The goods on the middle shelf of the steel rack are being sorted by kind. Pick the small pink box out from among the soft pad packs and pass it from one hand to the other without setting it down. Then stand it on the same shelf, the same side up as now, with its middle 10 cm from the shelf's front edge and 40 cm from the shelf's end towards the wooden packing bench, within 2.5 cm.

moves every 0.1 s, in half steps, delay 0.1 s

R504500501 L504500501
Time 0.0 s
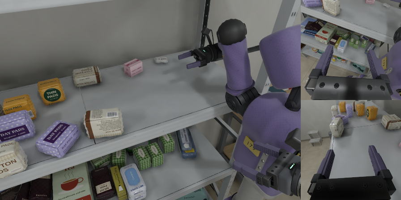C537 R531596442406514470469497595068e563557413 L552594328442532575578495563068e597628274

R497504513498504499500
R486510533500508497500
R476518555501512493500 L502498501
R467524576499518489500
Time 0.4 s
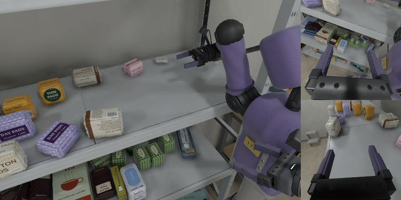C537 R529598446405516473472497596068e562558415 L552594327442532575578495563068e597628274

R460528588499522489500
R459530593499522489500
R460530594499524489500
R460530594500524487500e461538535
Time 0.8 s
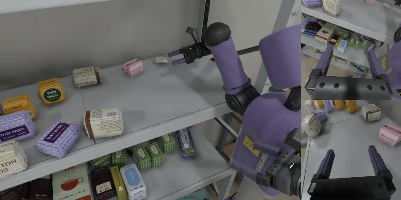C537 R520604465404524487486500599068e556563424 L551594328442532575578495563068e597628274

R460530591500524487500e458544533
R460530591499524489500
R460530591499526489500
R463530591500526487500
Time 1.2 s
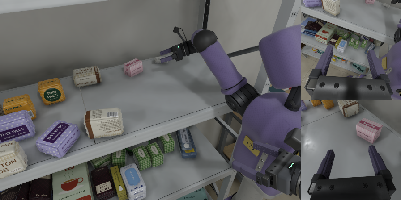C537 R510611486406534502503502600068e549572433 L551594328442532575578495563068e597628274

R463530591500524487500
R463528591499524489500
R466526583500522490500
R472522573502520491500
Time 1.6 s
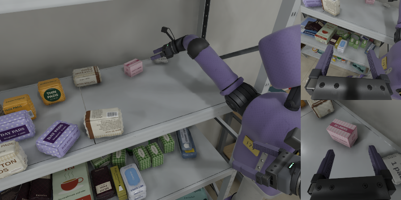C537 R500618505411543517520502598068e546582442 L551594328442532575578495563068e597628274

R482514555501516493500
R488508534501512496500
R496504517
hold
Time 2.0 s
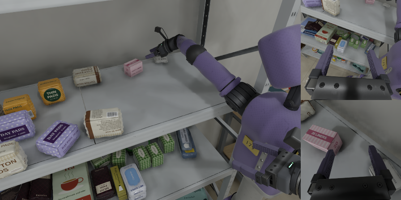C537 R496622516416547526529500596068e547592449 L551594328442532575578495563068e597628274

hold
hold
hold
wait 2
R507496498
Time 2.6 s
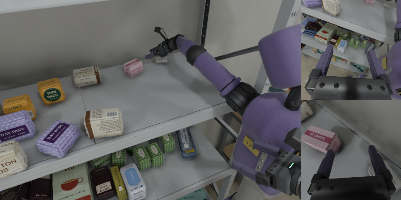C537 R496622516416547526530500595068e547593449 L551594328442532575578495563068e597628274

R508496496
hold
hold
hold
R496522502
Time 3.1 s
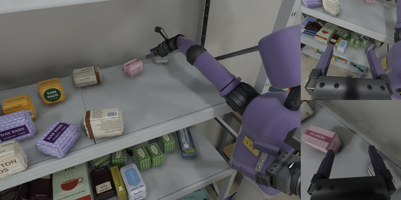C537 R496622516416547526530500595068e547592449 L552594328442532575578495563068e597628274

R488548506
R487556507500502500500
R486550504
R485534490500500500500
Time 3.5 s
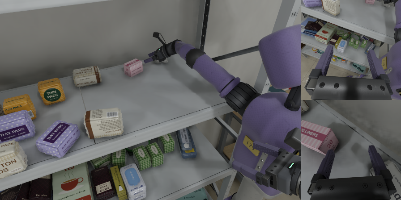C537 R493630518416547527530500595068e547598451 L551594328442532575578495563068e597628274

R485516477500496500500
R489504468500490500500
R496498466500484500500
R499496466498482499500
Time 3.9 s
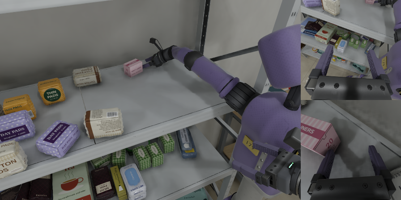C537 R489636514415547524527500596068e546599451 L551594328442532575578495563068e597628274

R496498466498482499500
R492498468500482500500
R489498468500480500500
R486498466500480500500
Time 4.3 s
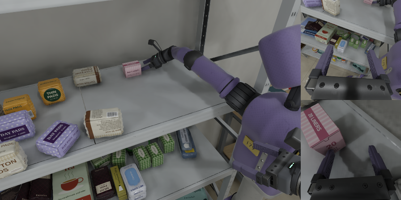C537 R487635508413547512514500599068e545599450 L552594328442532575578495563068e597628274

R488496464499482502500
R499496463500484503500
R511496460501486506500
R516494454499486507500
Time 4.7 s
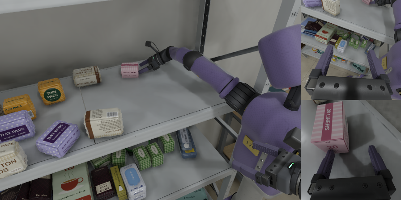C537 R484635500412547500501500600068e544598449 L551594328442532575578495563068e597628274

R516494454499488507500
R511496470
hold
hold
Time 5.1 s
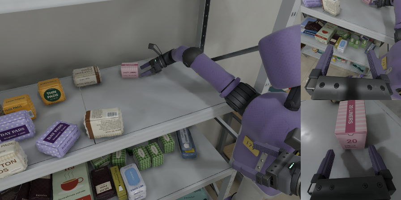C537 R486635492410543494493500600068e543593446 L552594328442532575578495563068e597628274

hold
hold
R489498501501502496500
R472498503500506490500
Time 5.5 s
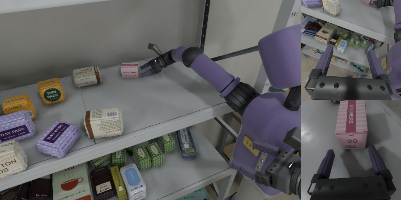C537 R486635492410543493493500600068e543593446 L551594328442532575578495563068e597628274

R466500504500508487500
R468500502501510486500
R472498500501508486500
R476498498502506488500
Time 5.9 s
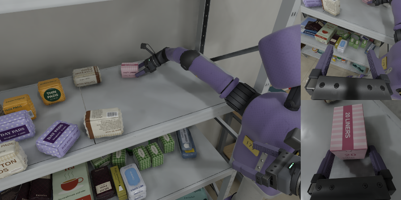C537 R478635494414551498498500600068e540596444 L551594328442532575578495563068e597628274

R488498498
R501496498500502500500
hold
R505498497500500500482
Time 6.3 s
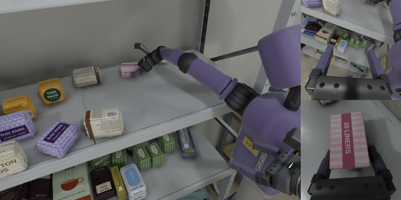C537 R474635494417556501501500600068e539598444 L551594328442532575578495563068e597628274

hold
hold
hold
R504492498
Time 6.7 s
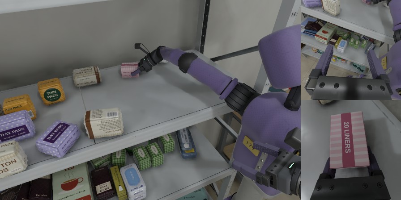C537 R474636494417556501501500600051e539598444 L551594328442532575578495563068e597628274

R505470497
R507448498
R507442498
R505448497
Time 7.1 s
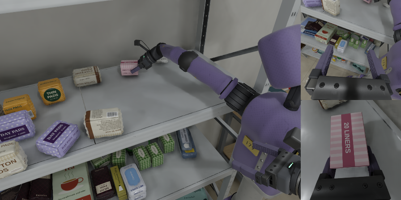C537 R474630494417556501501500600052e540596444 L551594328442532575578495563068e597628274

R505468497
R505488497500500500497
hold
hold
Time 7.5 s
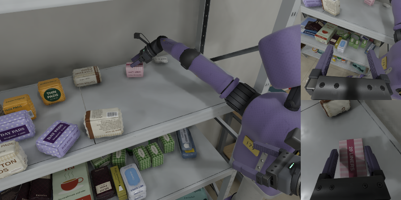C537 R475623493417556501501500600052e540594444 L552594328442532575578495563068e597628274

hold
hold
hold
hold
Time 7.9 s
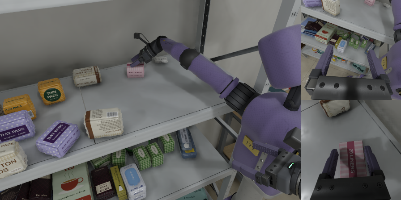C537 R474623494417556501501500600050e540594444 L551594328442532575578495563068e597628274

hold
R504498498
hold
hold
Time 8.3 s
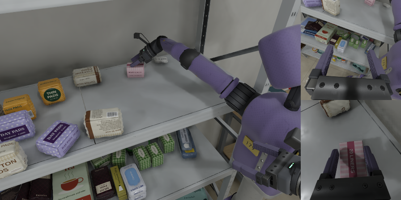C537 R474623494417556501501500600049e540594444 L551594328442532575578495563068e597628274

R505498497500500500519
hold
hold
hold
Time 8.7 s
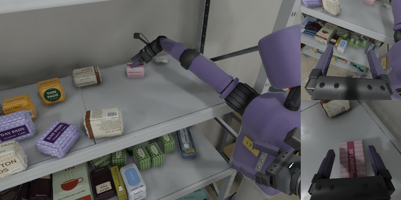C537 R474623494417556501501500600068e540594444 L551594328442532575578495563068e597628274

R507502498
R513516497
R521532496
R524538496
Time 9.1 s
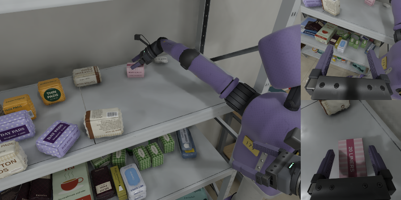C537 R476626494417556501501500600068e540594443 L551594328442532575578495563068e597628274

R524538496
R522536498
R520530498500498500500
R514516498
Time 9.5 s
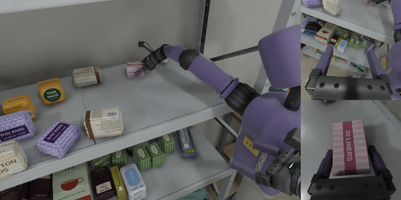C537 R480634493417556501501500600068e540594443 L551594328442532575578495563068e597628274

R510504498500500500500
R505498497
R503496497500500500483
R504498498
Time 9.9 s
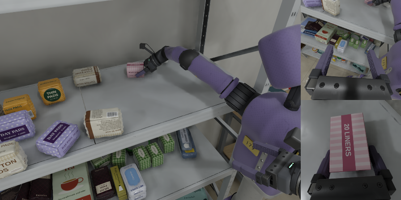C537 R480636493417556500501500600068e540594443 L551594328442532575578495563068e597628274

hold
hold
R505496497
R505494497
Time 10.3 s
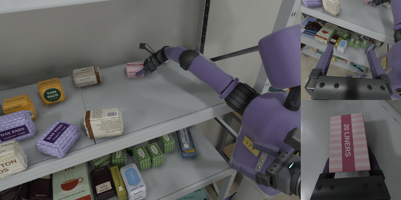C537 R480636494417556500500500600051e540594443 L551594328442532575578495563068e597628274

R504490498
R504484498
R504482498
R505484497
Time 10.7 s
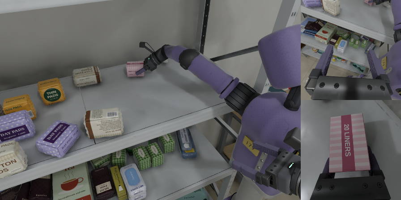C537 R480634494417556500501500600051e540593443 L551594328442532575578495563068e597628274

R505486497
hold
hold
hold
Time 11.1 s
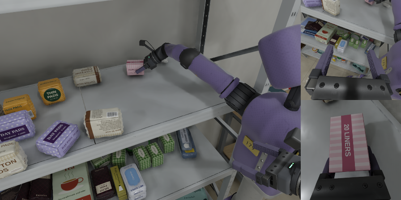C537 R480632493417556500500500600051e540593442 L551594328442532575578495563068e597628274

hold
R504496498
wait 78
R506494474500490500500 L498504512500504500500
R506492451500478500500 L491510527500508500500
R509490435500470500500 L483514540499512502500
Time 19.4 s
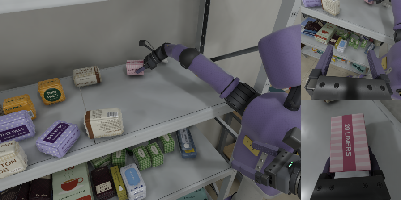C537 R481631492417556498498500600051e540592441 L551594329443532575579495562068e596628275

R512488425500466500500 L477516551499514502500
R516488423500464500500 L476520558499516502500
R519490423500462500500 L475522562499518502500
R523490424500462500500 L474520564499518502500
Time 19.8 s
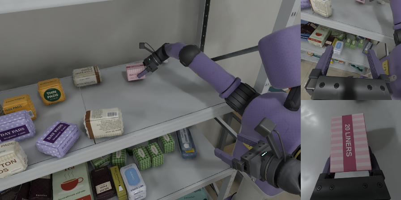C537 R482630477420556479474500597051e539586436 L545598340451533581585496553068e587630278

R527490425500462500500 L474520564499518502500
R531492427500462500500 L475522562499518502500
R535492428498462499500 L475522562500518503500
R538492430498462499500 L474522564500518503500
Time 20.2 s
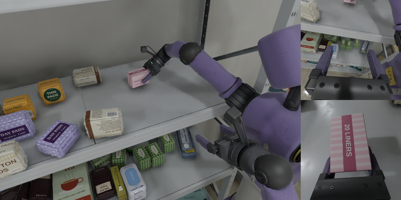C537 R486628461429556458449499586051e538582431 L538603355463534586591497541068e577632286

R540494435500462500500 L473522563499518502500
R543496437500460500500 L473522563499516502500
R546496437498460499500e507484488 L473522563499516502500
R549494439498462499500e513480493 L473520563499518502500
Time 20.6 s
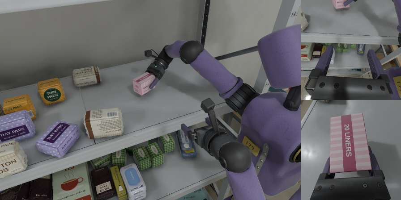C537 R494627447443556440427499569051e538579427 L531608369474534591596498528068e568633296

R551494443500462500500e512482492 L474520561499518502500
R553496447500462500500e514482496 L477522561499520502500
R555498451500462500500e515484497 L478522559499520502500
R556498456500462500500 L482522560500518503500
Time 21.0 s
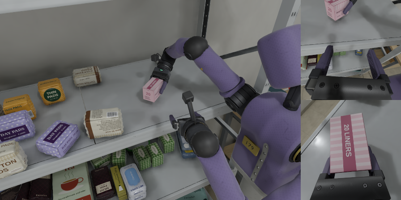C537 R504627435461556427411500546051e542573424 L525613383488535593599499513068e561633308

R558496457498462499500e509490495 L487522561500514503500
R557496461498462499500e514486501 L494522559499512502500
R556498468500464500500e511490499 L503520554500512500500
R549498475500470500500e504496495 L507516542500510500500
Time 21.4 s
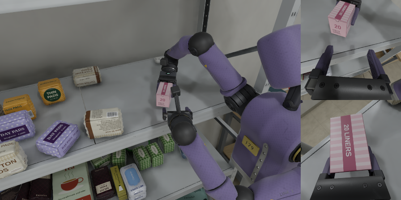C537 R515627426483556419402500521051e546569423 L521619397499536593600500501068e557632321

R536498480500478500500 L507512529499508502500
R520498488 L507506513
hold
hold
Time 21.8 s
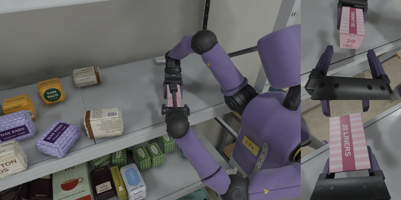C537 R522627423495556417400499505051e547568421 L521621404505536593600500495068e556631327

R506498499 L504498498
hold
R506498499500498500500
hold
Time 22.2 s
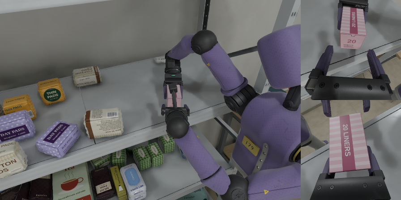C537 R522627423496556417400500505051e547568421 L521622404505536593600500495068e556631327

hold
hold
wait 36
L507500501
L509502518506496499500
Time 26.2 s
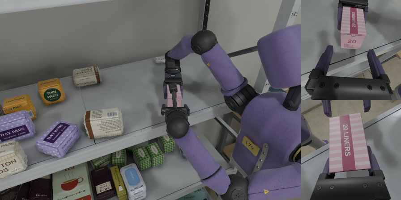C537 R522627423497556417400500504051e547568421 L521622404505536593600500495068e556631327

L508506535508492499500e500502513
L509506540
L508504538502496501500
L506504533e495482519
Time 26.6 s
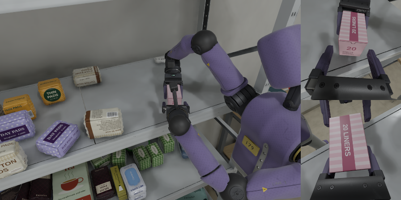C537 R522627423497556417400500504051e547568421 L522623411502533594600500498068e556632329

L506502531e493474515
L506500528e495476519
L506500525e496480525
L506500515e497486516
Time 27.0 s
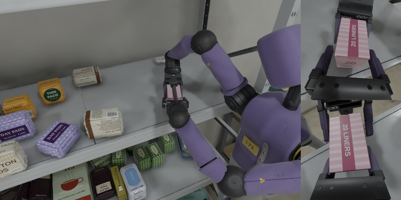C537 R522627423497556417400500504051e547568421 L522624419501532595600500499068e555628332

hold
hold
L505496497500500500483
L505498497
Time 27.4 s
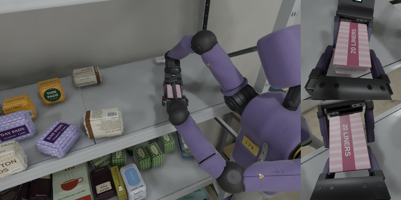C537 R522627423497556417400500504051e547568421 L522624421501533595600500499068e555626333

hold
hold
hold
hold
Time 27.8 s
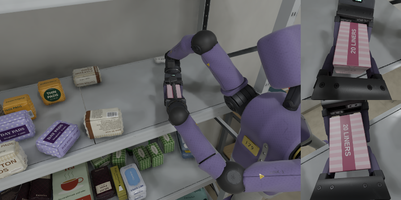C537 R522627423497556417400500504051e547568421 L522624421501533595600500499052e555626333

hold
hold
L509496495
L512496494
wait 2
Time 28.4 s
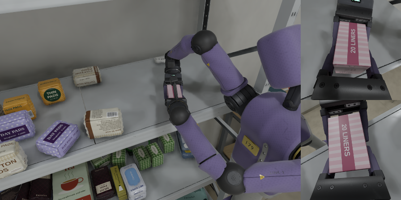C537 R522627423497556417400500504052e547568421 L522623420500533595600500500052e555626332

hold
hold
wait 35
R504498498500502500517
hold
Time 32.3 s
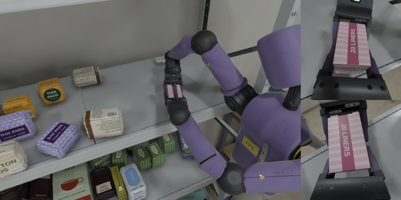C537 R522627423497556417400500504051e547568421 L522623420501533595600500499052e555626332

R504498498500500500500
hold
R505494507
R506480528500504500500
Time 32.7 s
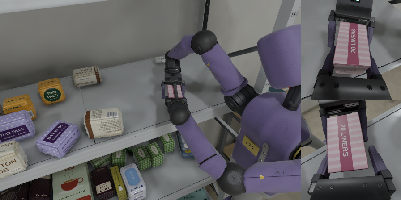C537 R522627423496556417400500504068e547568421 L523623420501533595600500499052e555626332

R504464549500508500500
R501454565500510500500
R498454570500516500500 L503500503500496500500
R491464559500526500500 L500504510500486500500
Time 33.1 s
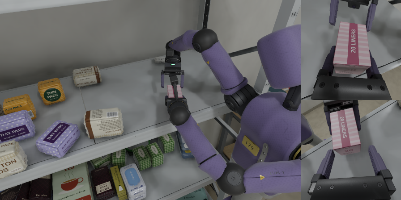C537 R521619435491556418401500511068e549569427 L522623420500533595600500500052e555626332

R485472547500532500500 L499508517500476500500
R480472543500534500500 L496512520497468500500
R478472546500536500500 L495514522497464500500
R478474549499536502500 L498512519500466500500
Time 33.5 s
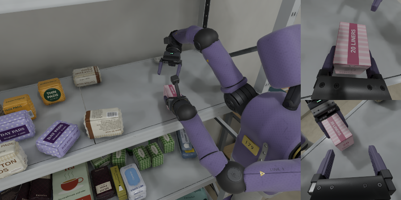C537 R517612447473556422406501534068e551570433 L521626425482534592598500519052e554624332

R480474551499534502500 L500510516500472500500
R480474548502532501500 L503512513500484500500
R482478542502530501500 L502516510500492500500
R487484528500522500500 L503520505
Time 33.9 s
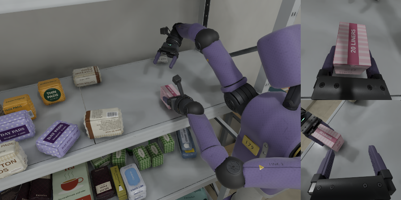C537 R511607458454556431417500556068e553572437 L520629429467534588594500535052e554622334

R493488515500514500500 L503520503
R499494504
hold
hold
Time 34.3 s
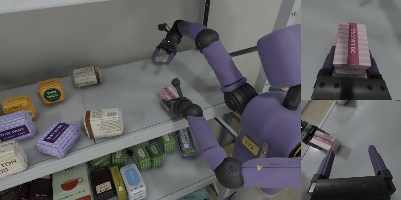C537 R509605462448556436422500563068e554573439 L519632430466534588593500536052e555625335

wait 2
L507500498
hold
R507500495
hold
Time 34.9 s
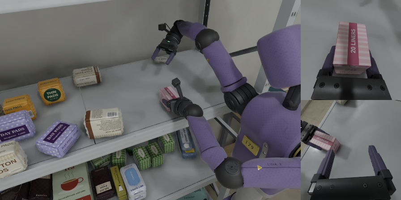C537 R509605462448556436422500563068e554573439 L519633430466534588593500536052e555625335

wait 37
L507498498500500500517
hold
hold
hold
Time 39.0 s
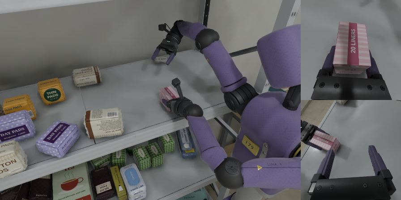C537 R509605462448556436422500563068e554573439 L519633430466534588593500536056e555625336

L505498497
L511492480
L521484458496500499500
L527474437494500498500
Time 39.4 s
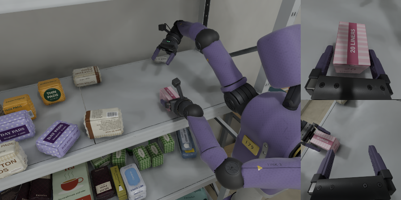C537 R509605462448556435422500563068e554573439 L520632429466534588593500536068e555625334

L533466424493500497500
L532460418491500495500
L530456419490502497500
L529456423491502498500
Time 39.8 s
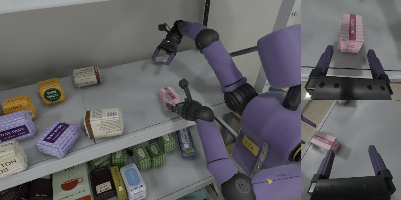C537 R509605461448556435422500563068e554573439 L525625413467540585593500537068e555621320

L526458429493500497500
L522464441493500497500
L520474457494502498500
L513484474
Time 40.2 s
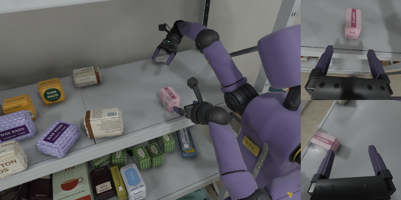C537 R509605462448556435422500563068e554573439 L530616398468545583593500536068e558614307

L506492489
hold
hold
hold
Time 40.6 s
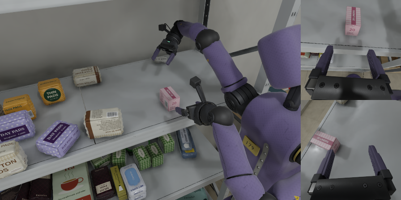C537 R509605462448556436422500563068e554574439 L531614395469547583593500536068e559613305

hold
hold
hold
hold
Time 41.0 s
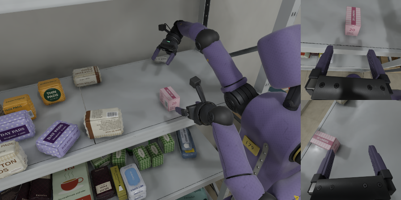C537 R509605462448556436422500563068e554573439 L531615395469547583593500536068e559613305

hold
hold
hold
hold
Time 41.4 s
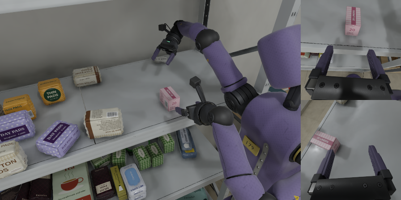C537 R509605462448556436422500563068e554573439 L531615395469547583593500536068e559613305

done
